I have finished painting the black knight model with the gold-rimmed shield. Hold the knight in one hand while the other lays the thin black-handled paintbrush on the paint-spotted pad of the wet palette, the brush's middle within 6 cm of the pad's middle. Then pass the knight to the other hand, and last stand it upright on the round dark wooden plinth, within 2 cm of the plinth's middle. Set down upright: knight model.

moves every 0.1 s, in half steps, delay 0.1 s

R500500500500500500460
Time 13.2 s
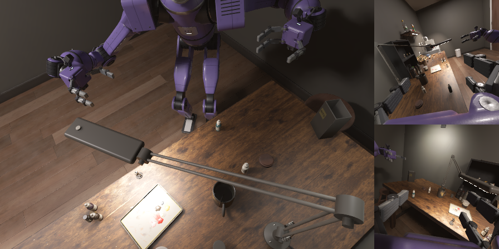C557 R401648393588507453453496412128e365689491 L564641415422507438439509579128e598654535

R501502496504502499460
R504506488508508497460
R507512481514512498500
R507516475521516495500
R508518469523520493500
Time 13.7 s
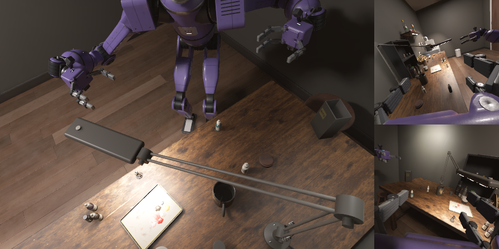C557 R402650390585510448447504415128e365688492 L564641415422507438439509579128e598654535

R508520467525524491500
R506520467527524491460
R506520467527524491460
R506520467528524490460
R506518469526524487460
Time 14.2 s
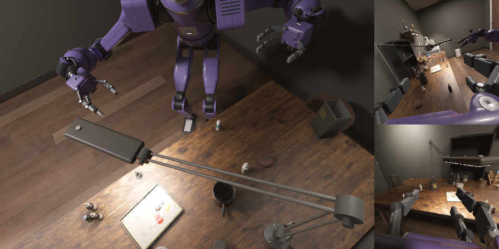C557 R404655380573518434432529432087e361684495 L564641415422507438439509579128e598654535

R506516469526524487460
R504516468528524488468
R502516468528524488500
R502516470526522487500e479464487
R504514472526522487500e480466483
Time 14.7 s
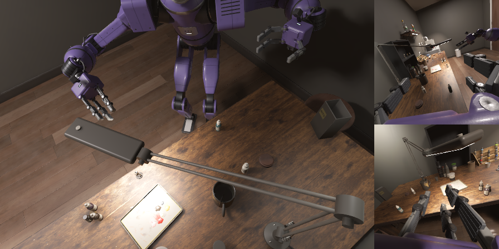C557 R405660372561528425425552459034e355675495 L564641415422507438439509579128e598654535

R504514472526524487500e481462479
R502514472528524488500e481460475
R502512472526524487500e484462472
R504514472526524489500e489472464
R505516474526524489500
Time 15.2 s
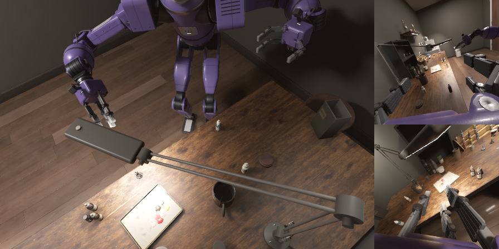C557 R406664364548540422427568490034e350665489 L564641415422507438439509579128e598654535

R505516474526526489500
R505516474526526487500
R507516475524528489500
R509518475524528489500
R511520475524528489500
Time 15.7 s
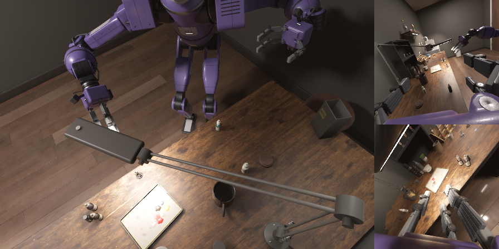C557 R408668357534554423437574524034e350663477 L564641415422507438439509579128e598654535

R511522475522528489500
R513522476521528491500
R515522478521530491500
R517522478519530490500
R517524478519530490500
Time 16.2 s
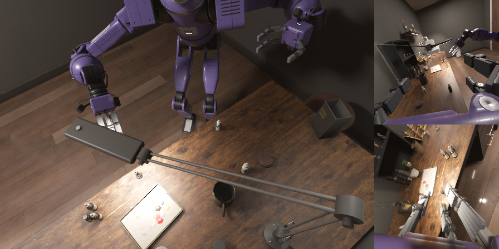C557 R411674350520566428455571554034e356666461 L564641415422507438439509579128e598654535

R517526478519532490500
R519526478517532490500
R521526479517532492500
R521526481517532492500
R521526481517532492500
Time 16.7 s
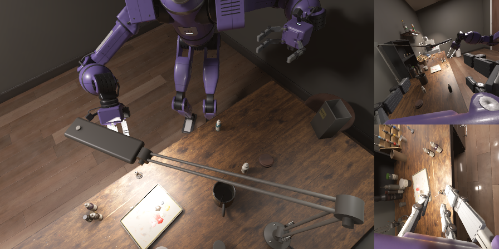C557 R416681344506577436481563575034e365670445 L564641415422507438439509579128e598654535

R521528481517532492500
R523526481515532492500
R523528481515532494500
R523528481515534494500e542492453
R523528481515534496500e534478454
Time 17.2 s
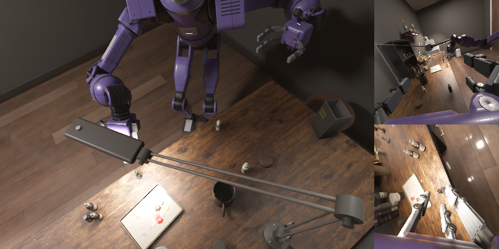C557 R422689339494586449510551585034e378673431 L564641415422507438439509579128e598654535

R520526483515532496500e538484459
R520524483513530496500
R516522486510526497500
R513516490508520499500
R507510493504512501500
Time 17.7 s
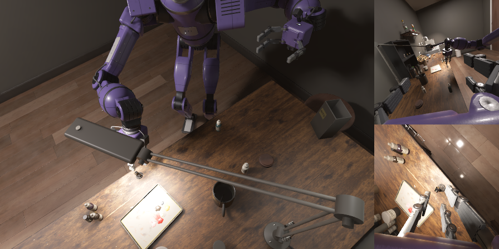C557 R427696334485592463536540584034e389670421 L564641415422507438439509579128e598654535

hold
hold
R500500500
R500506498
R499514494
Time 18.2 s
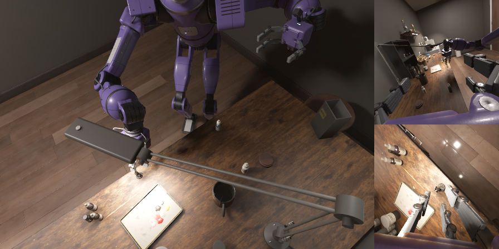C557 R428696333483592464539539583034e392670419 L564641415422507438439509579128e598654535

R497522490500502500500
R496528487
R496530487
R496528487
R497524490
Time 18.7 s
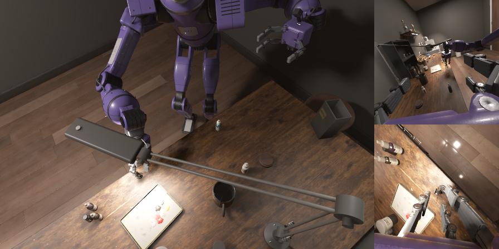C557 R427703330483592465540539583034e393672419 L564641415422507438439509579128e598654535

R497522492
R497518494
R497514494
hold
hold
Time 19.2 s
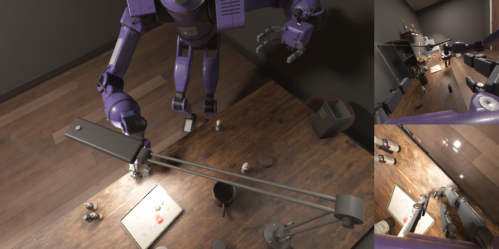C557 R426708328483592465540539583034e394673419 L564641415422507438439509579128e598654535

R500498500500500500475
R500500500
hold
hold
hold
hold
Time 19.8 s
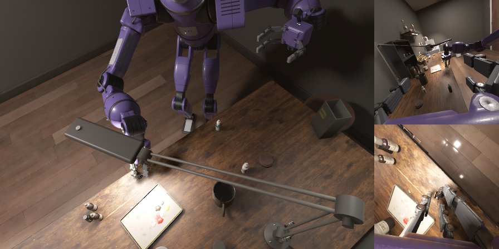C557 R426708328483592465540539583017e394673419 L564641415422507438439509579128e598654535

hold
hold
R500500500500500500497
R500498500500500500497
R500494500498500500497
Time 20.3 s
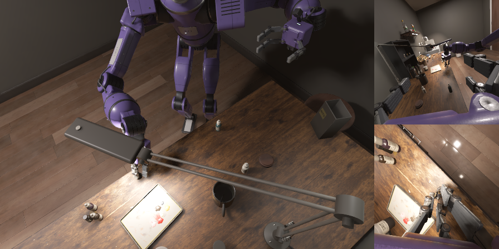C557 R426708328483592465540539583012e394673419 L564641415422507438439509579128e598654535

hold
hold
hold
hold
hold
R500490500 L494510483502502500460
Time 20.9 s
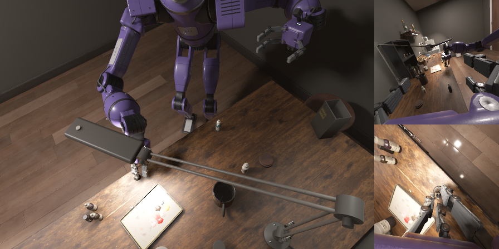C557 R426707328483592464540540583011e394673420 L564641415422507438439509579128e598654535

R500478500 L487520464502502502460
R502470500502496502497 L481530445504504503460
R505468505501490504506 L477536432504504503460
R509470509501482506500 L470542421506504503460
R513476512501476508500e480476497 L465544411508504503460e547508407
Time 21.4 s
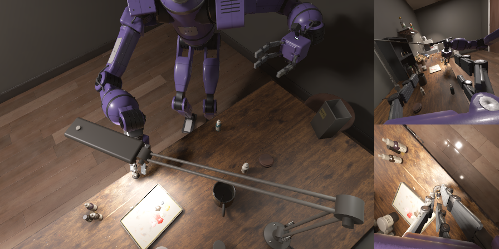C557 R427701329483592464534540585010e393670418 L559648402419507441442506581088e605657524

R514482514502470512500e472466498 L464542406508506503460e546502397
R516486516502466514500e476474501 L464540405510506503460e541500390
R515488520502464514500 L464538403512506502460e535496386
R517488520502464514500 L463534400512506500460e530488381
R518488518502464514500 L463530398513506496500
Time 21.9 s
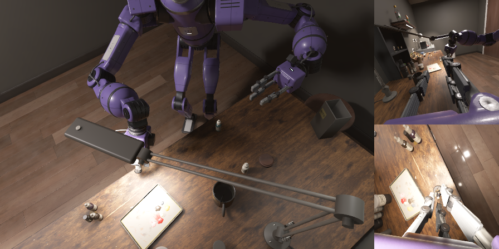C557 R431696334483590459502542591010e387665418 L549659376415509448447497585030e616659495

R518490518502464514500 L465528399515506494500
R518492518502464514500 L465528399517504494500
R517492520502464514500 L465526399519504492500
R517492520502464514500 L465526397522504489500
R518492518502464514500 L467524397522502487500e482434375
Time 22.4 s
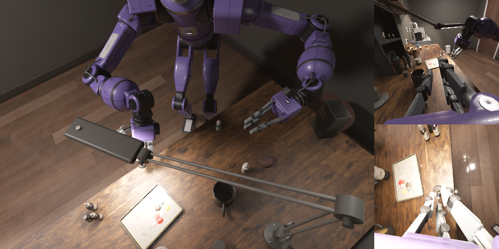C557 R436693339485588455465538586010e384661419 L538667349413520456453486587020e619652460

R516494518502466514500 L470522405522500487500e474440388
R514494518502468512500 L475518412520498486500e466472403
R516496518502470512500 L473520414520494486500e457506410
R518496518500468512500 L465524411520492486500e451512413
R518496518500466514500 L460524408520492486500
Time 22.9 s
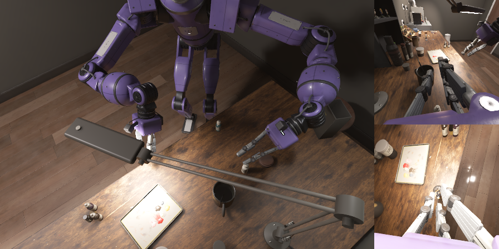C557 R441692344487587452436530571010e381658420 L530673324416538461451475583020e610645430

R517496520502464514500 L456524405520490486500
R519496523502462514500 L455524411518488488500
R519498523500462514500 L458522422513488490500
R519498523500462514500 L466516439511490491500
R521498525502460516500 L477510461507492495500
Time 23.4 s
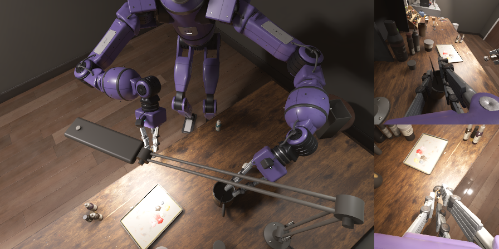C557 R446691350493585449412519544010e378655421 L519679300423552462442468575020e592647406

R521498523502460516500 L488506480
R521500523500462516500 L497504494
R521502525500462514500e490482503
R521502525500460514500
R519502523500460516500
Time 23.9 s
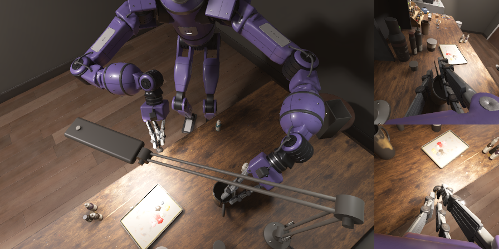C557 R452691356499585447400504508010e376651422 L517680296425554461439468573020e587647401

R519504525500462516500 L498500500
R521504525500462514500
R521504525502460514500e498498502
R519504523500460516500
R519504523500462516500
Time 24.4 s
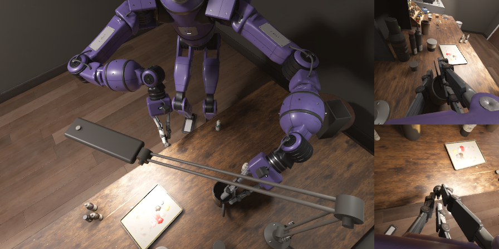C557 R457692363506585448405489471010e374649422 L516680296425554461439468573020e587647401

R519504523500462516500
R519504523500460516500
R519504523500462516500
R519506525500462516500
R519506523500460514500
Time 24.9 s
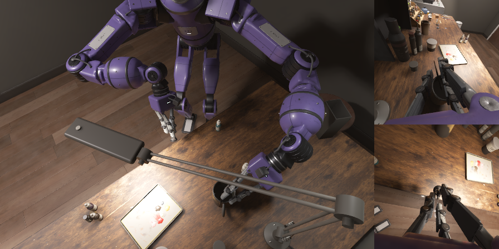C557 R463693369511586451425475439010e374646421 L516680296425554461439468573020e587647401

R519504523498460514500
R517504522498462514500
R519506523500462516500
R519506523500460516500e505482491
R519504523498460514500e505484493
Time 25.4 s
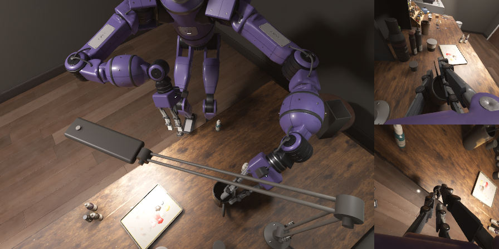C557 R468695376516588455457465417010e375644420 L516680296425554461439468573020e587647401

R514504520498466512500e503488494
R510504513499476508500e507492495
R507502507499486504500
hold
R500500502
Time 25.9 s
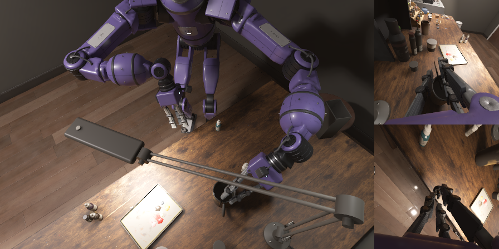C557 R471696379519589458480461410010e376641418 L516680296425554461439468573020e587647401

hold
hold
L496506497
L493512495
L487516494
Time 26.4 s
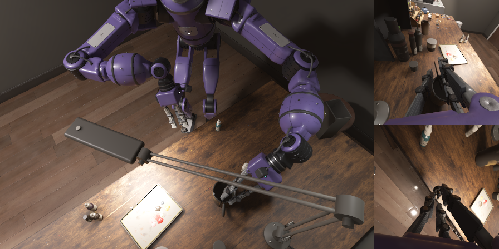C557 R471696380519589458480462410010e376641418 L516681296425554461439468573020e586647401

L485518492
L483520490
L481520489
L483516492
L485512494
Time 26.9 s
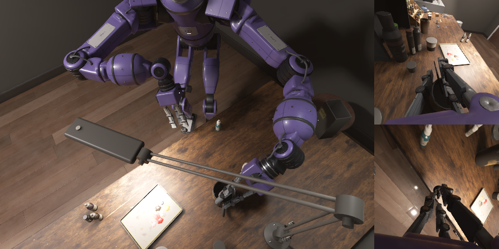C557 R471696380519589458480462410010e376641418 L511686294425554461439468573020e582650399

L489508494
L493506495
hold
hold
R500500500500500502500 L498500500500500500480
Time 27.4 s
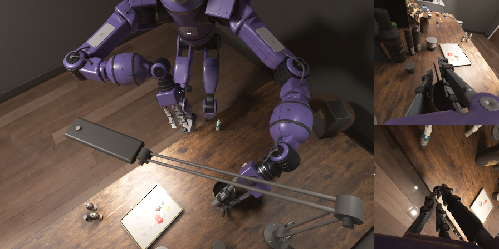C557 R471696380519589458480462410010e376641418 L509688293425554461439468573020e580651397

hold
hold
hold
hold
hold
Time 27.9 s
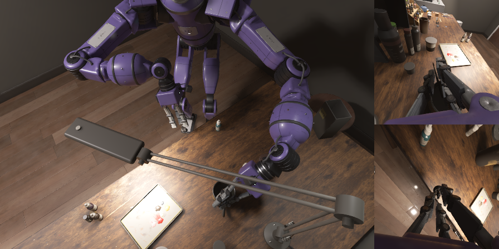C557 R471695380518589458480461410010e376640418 L509687293425554462439468573005e580651397

hold
hold
hold
hold
L499490496
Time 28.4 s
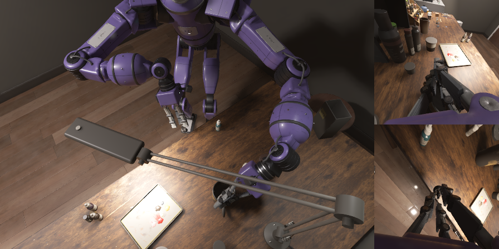C557 R471696380518589458480461410010e376640418 L509687293425554461439468573003e580651397

L497476494
L495458489
L494448487
L492436483
L492430481498500500500
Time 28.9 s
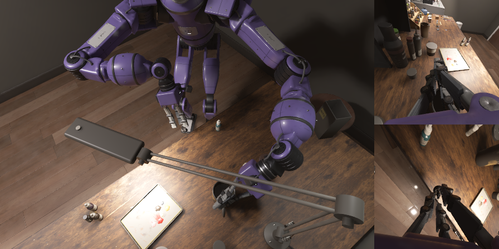C557 R471696380518589458480461410010e376640418 L508678290425554462439468573003e578647395

L490434483500498500500
L488444486504492501500
L485460490508486503500
L483476494512480504500
L480496499516474502500
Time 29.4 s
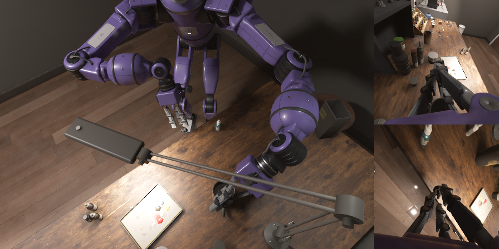C557 R471696380518589458480461410010e376640418 L504663286428555458434464567003e576639392

L479508503518470502500
L477514505518470504500
L477514505518468504500
L473518507517468506500
L471518508517468506500
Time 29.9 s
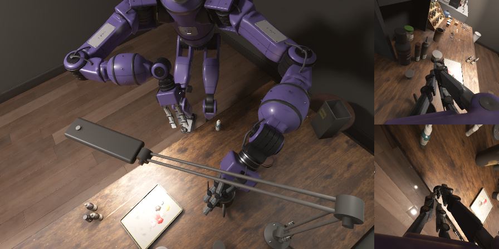C557 R471696380518589458480461410010e376640418 L498666287439561448421453539003e577634392

L473522509517466508500
L471522506515466508500
L469526508513466510500
L465526507511466509500
L465528507511466511500
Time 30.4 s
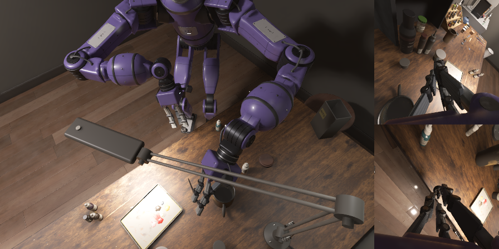C557 R471696380518589458480461410010e376640418 L490672289452564440418444506003e575632391

L465528507511466511500
L464532509511466511500
L462532509508464513500
L465532507508464513500
L465530507508466513500
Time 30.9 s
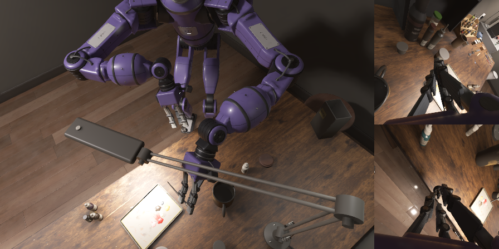C557 R471696380518589458480461410010e376640418 L480680291466565432428436475003e568637387

L467532506508466513500e457526486
L467532506506466513500e455526488
L469530506506466513500e453528490
L471528506508466513500
L473528505508466513500
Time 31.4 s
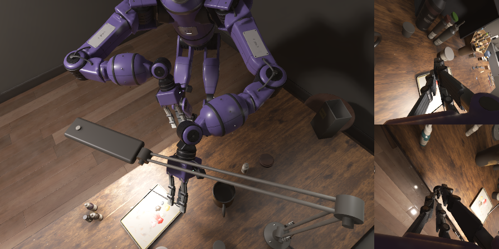C557 R471695380518589458480461410010e376640418 L471689293480567428449431450003e556645384

L473526505506466513500
L473526505506466513500
L475526505506466513500
L477524503507466511500
L477522503507466511500
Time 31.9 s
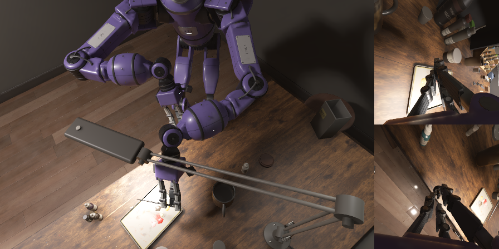C557 R471696380518589458480461410010e376640418 L465696294495570429477430432003e541652382

L477522503507468509500
L482520502505470509500
L486516502503476506500
L490510501501482504500
hold
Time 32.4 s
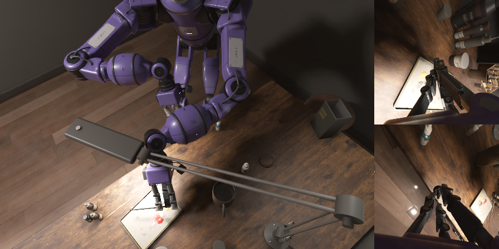C557 R471696380518589458480461410010e376640418 L460701295508574433501433426003e526656383

hold
L500500500502500500500
L500502500
hold
hold
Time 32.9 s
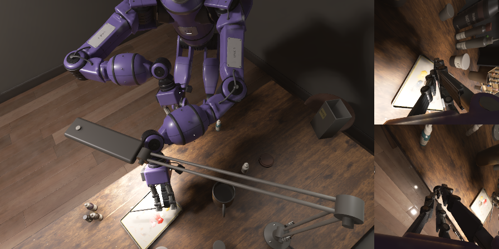C557 R471696380518589458480461410010e376640418 L459701295509575434504433425003e523655383

L500510500
L500520500
L500526500
L500528500
L500528502e500506502
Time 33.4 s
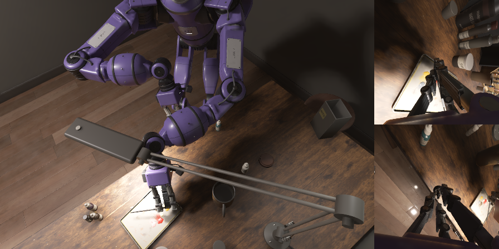C557 R471696380518589458480461410010e376641418 L459706295509575434504433425003e523657383

L500526502
L500518500
L500512500500500500510
L500504500500500500507
hold
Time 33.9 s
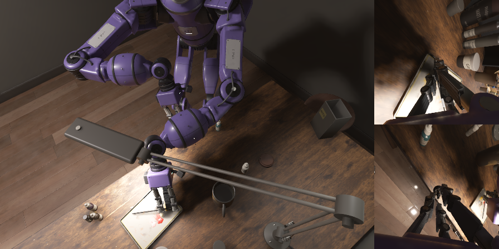C557 R471696380518589458480461410010e376641418 L459711295509574434504433426003e522659384

L500500500
hold
hold
hold
R500500498499494504500 L500490502
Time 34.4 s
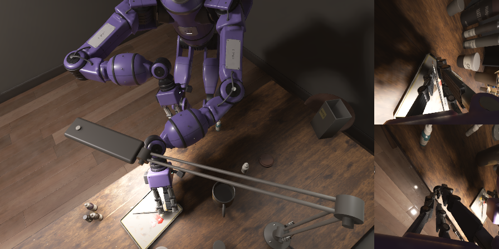C557 R471696380518589458480461410010e376641418 L459711295509574434504433426013e522659384

R503498494499488508500 L501480506
R505496493498484512500 L500472512500502502500
R505498493498480516500 L502472518499504506524
R505496491496476518500 L509478527501508510500
R506494489495472520500 L513486536502514514500
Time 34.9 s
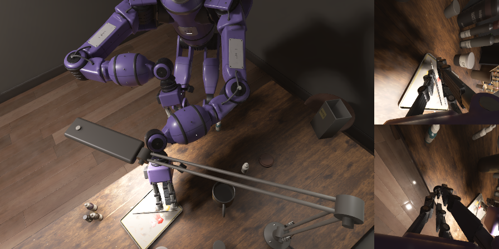C557 R472695378515590459498459409010e379638416 L459705298505574433504433426013e527658383

R506496489497472520500 L519496543504520519500
R506496489497472520500 L524504550507524523500
R506496489497472520500 L527508556509526523500
R506496489497472520500 L529506558513526522500e599502529
R506494489499472520500 L528504560517524520500e589492528
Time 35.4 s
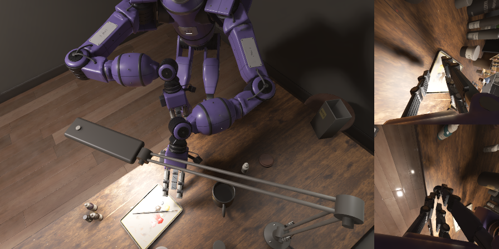C557 R473694375509591459529459414010e384633411 L465705312478576439501438422037e551662388

R505494491499474520500 L531500558521522521500
R505496491500474518500 L531498558528520518500
R505496491500476516500 L531494557530518516500
R503498492500482512500e511478491 L529490554533514512500
R503498494499486510500e509482493 L529490552535510511500
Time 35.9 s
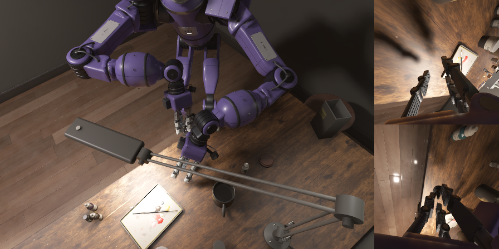C557 R475693372503592461556466424010e389629407 L474704328456582463494457410037e571659395

R501498496 L526488548537508509500
L525488544537506507500
L523484539537504507500
L521484539540502505500
L520482535540500505500
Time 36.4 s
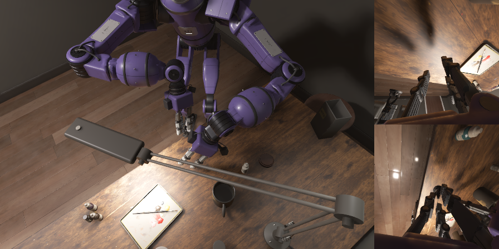C557 R475692371502592460560467427010e390626407 L481700340449586494491488401037e577656397

L516482532538500503500
L516484530538498503500
L512484528538498501500
L511484526538496501500
L509486525536496501500
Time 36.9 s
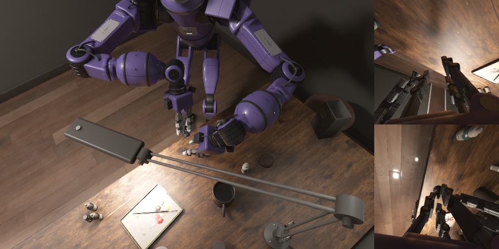C557 R475692371502592460560467427010e390626407 L485696349446581523493523403037e576654396

L507486523536496501500
L505486521536494499500
L502488518536494499500
L500488516536494499500
L498488514536494499500
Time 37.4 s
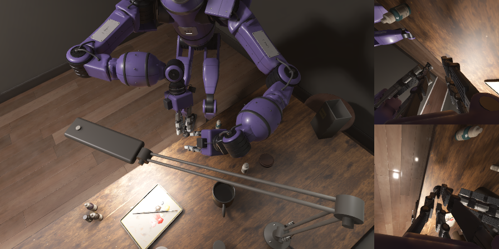C557 R475692371502592460560467427010e390626407 L487692354444569546498555416037e572655394

L498490514536494499500
L496492514537494497500
L494490511537492497500
L491490509534492498500e481502491
L491494509531494498500e485494492
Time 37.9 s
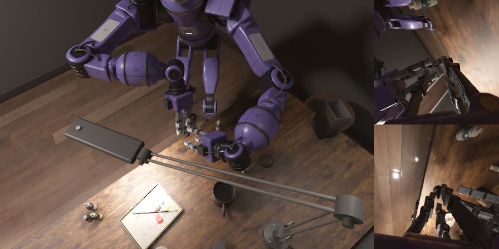C557 R475692371502592460560467427010e390626407 L486689358442551563505580440037e566657391

L493494505524496499500e489492494
L496496503516496500500
L498498502508498499500
hold
hold
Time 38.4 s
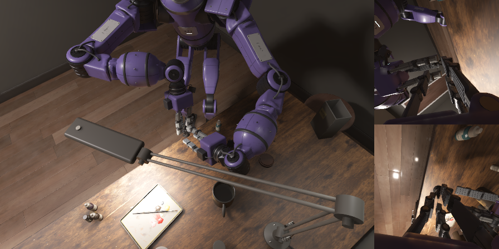C557 R475692371502592460560467427010e390626407 L484688359440541569507589454037e563656390

L500502500500500500500
hold
L495504505e504494501
L490506513e510490501
L486508516e510490501
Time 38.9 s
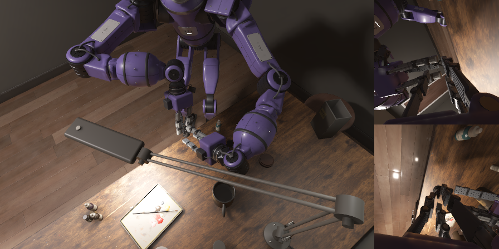C557 R475692371502592460560467427010e390626407 L484689360440540569507589454037e563656390

L483512520e508498503
L483512520
L483512520
L485510518
L488508515500500500476
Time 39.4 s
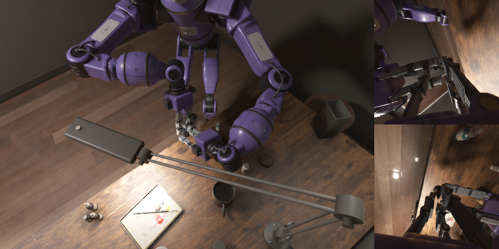C557 R475692371502592460560467427010e390626407 L479692365440541569507589454037e565656390

L491510509
L491510507
L493508505
hold
R504496501500498498500
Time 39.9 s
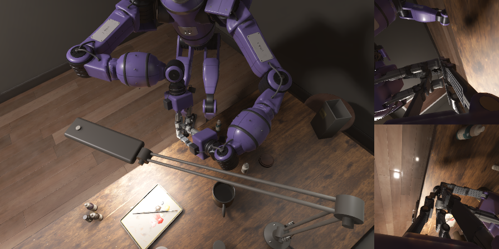C557 R474693371501592460560468427010e391626406 L478693367441540570507589455023e565657391

R504494501500498498514
hold
hold
R502498500500500500500 L498502500500500500494
hold
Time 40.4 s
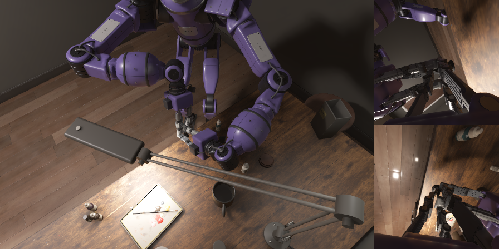C557 R475692371502592460560467427020e390626407 L478694367440540569507589455016e565657391

hold
hold
L500498500500500500506
hold
hold
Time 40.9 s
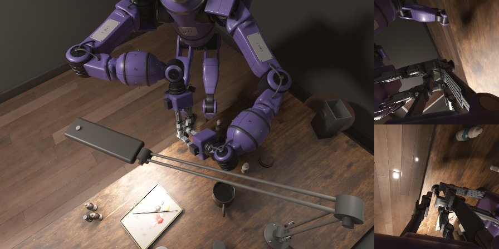C557 R475692372502592460560467427025e390626407 L477694367441540569507589455015e564657391

hold
hold
hold
R500494502
R499486506 L500500500500498500500
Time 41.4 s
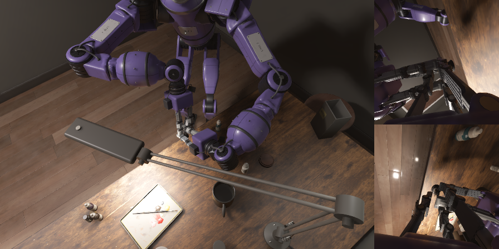C557 R475692372502592460560467427025e390626407 L477694367441540569507589455015e564657391

R501474510 L504500499500496502500
R500468514 L512498498500494502500
R500466514 L527494493501488504500
R500468514 L542490487503480506500
R500472512 L557486481505474509500
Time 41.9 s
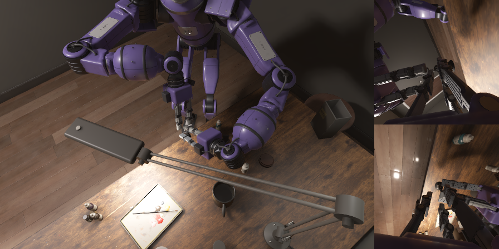C557 R474684375502592460560467427025e390622407 L481693366434539565508589456015e569657393

R501480510 L565486478507468509500
L567486479509466511500
L567488479509466511500
R500500500 L565490480509466511500
L563492482509464509500
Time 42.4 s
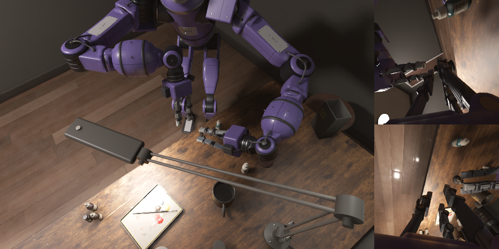C557 R475681376502592460560467427025e389620407 L499689360415528544513593465015e588655405

L561496484509464509500
L561498484509464507500
L559500484509464507500
L556500485509464507500
L554504485507464505500
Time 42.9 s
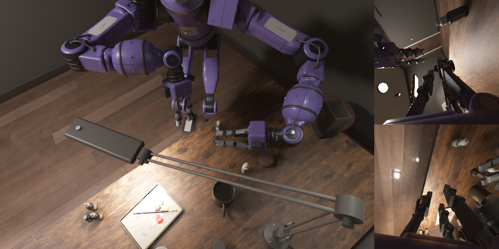C557 R475681376502592460560467427025e389620407 L515688355403519514516596478015e603651420

L554506485507464505500
L552508487507466505500
L552508487508464503500
L552508487510464503500
L554510487510464503500
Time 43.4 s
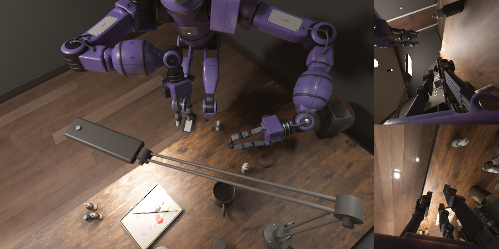C557 R475681376502592460560467427025e389620407 L530690351403516481518598491015e612644434

L554512487508464501500e520484545
L554512485508464501500
L554510485510464501500
L556510485510464501500
L556510485508464501500
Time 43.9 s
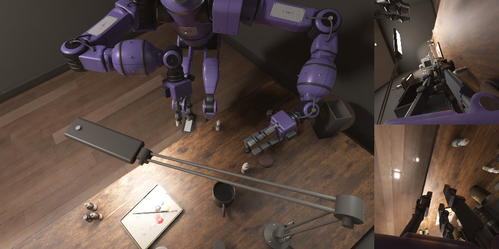C557 R475681376502592460560467427025e389620407 L545692347414518451517598506015e618638446

L557510483508464501500
L555510483508466501500
L550510484506468501500
L542508487504474501500
L529506492504482501500
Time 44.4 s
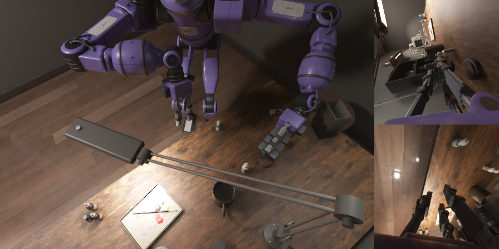C557 R475681376502592460560467427025e389620407 L560695343434522429513598518015e621638456

L515502496502490500500
L504500499
hold
hold
L500508500
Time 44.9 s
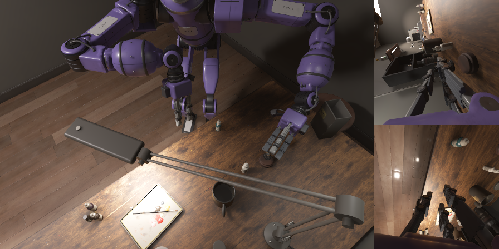C557 R475681376502592460560467427025e389620407 L563696342438522425512597519015e621640459

L500516500
L500524500
L500526500
L500524500
L500518500
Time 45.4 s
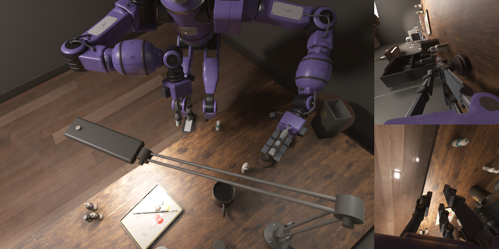C557 R475681376502592460560467427025e389620407 L563701342438522425512597519015e620644459

L500514500
L500510500
hold
hold
L500500500
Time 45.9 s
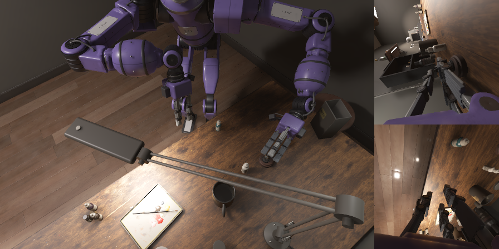C557 R475681377502592460560467427025e389620407 L563703342438521425511598518015e620647459

hold
L500500500500500500500
hold
L500500500500500500515
hold
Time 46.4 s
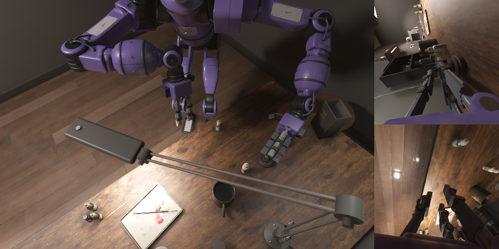C557 R475681376502592460560467427025e389620407 L563703342438522425511598519015e620647459

hold
hold
hold
hold
L502500502
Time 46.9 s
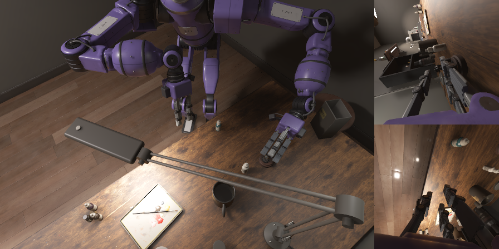C557 R475681376502592460560467427025e389620407 L563703342438522425512598519030e620646459

L507502507
L512500514
L517494522
L520488529
L526484534
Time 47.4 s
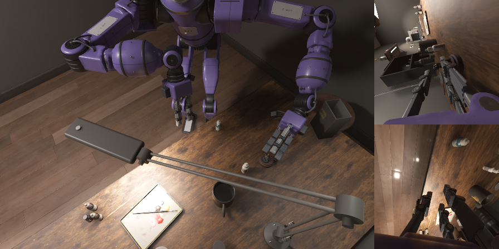C557 R475681376502592460560467427025e389620407 L566702346438522425512597519030e621644461

L532482536
L531480538
L528480534
L523484527
L516490518
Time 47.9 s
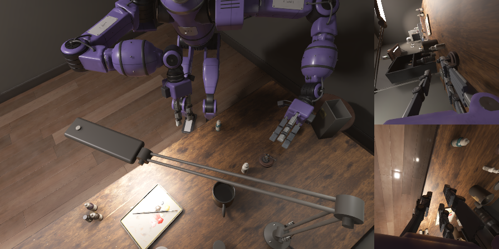C557 R475681376502592460560467427025e389620407 L574697356438522425512597519030e623636470

hold
hold
L500500500
hold
hold
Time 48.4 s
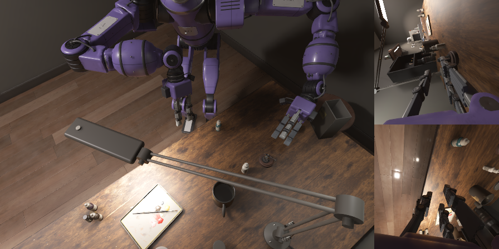C557 R475681376502592460560467427025e389620407 L575696357438522425512597519030e623634472

hold
hold
hold
hold
hold
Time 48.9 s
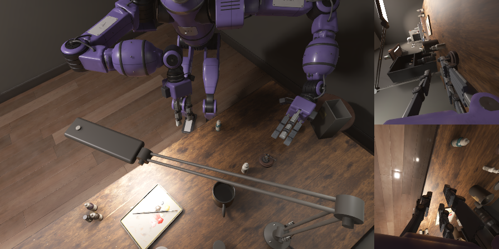C557 R475681376502592460560467427025e389620407 L575696357438522425512598519030e623634472

hold
hold
hold
hold
hold
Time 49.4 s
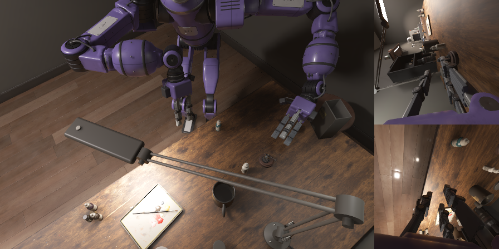C557 R475681376502592460560467427025e389620407 L575696357438522425512598519030e623634472

hold
hold
hold
hold
hold
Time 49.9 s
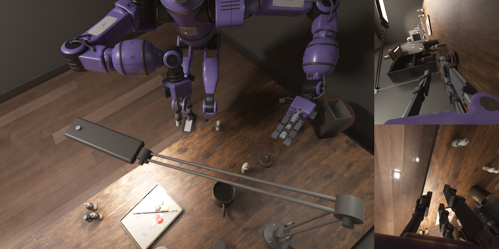C557 R475681376502592460560467427025e389620407 L575696357438522425512598519030e623634472

done
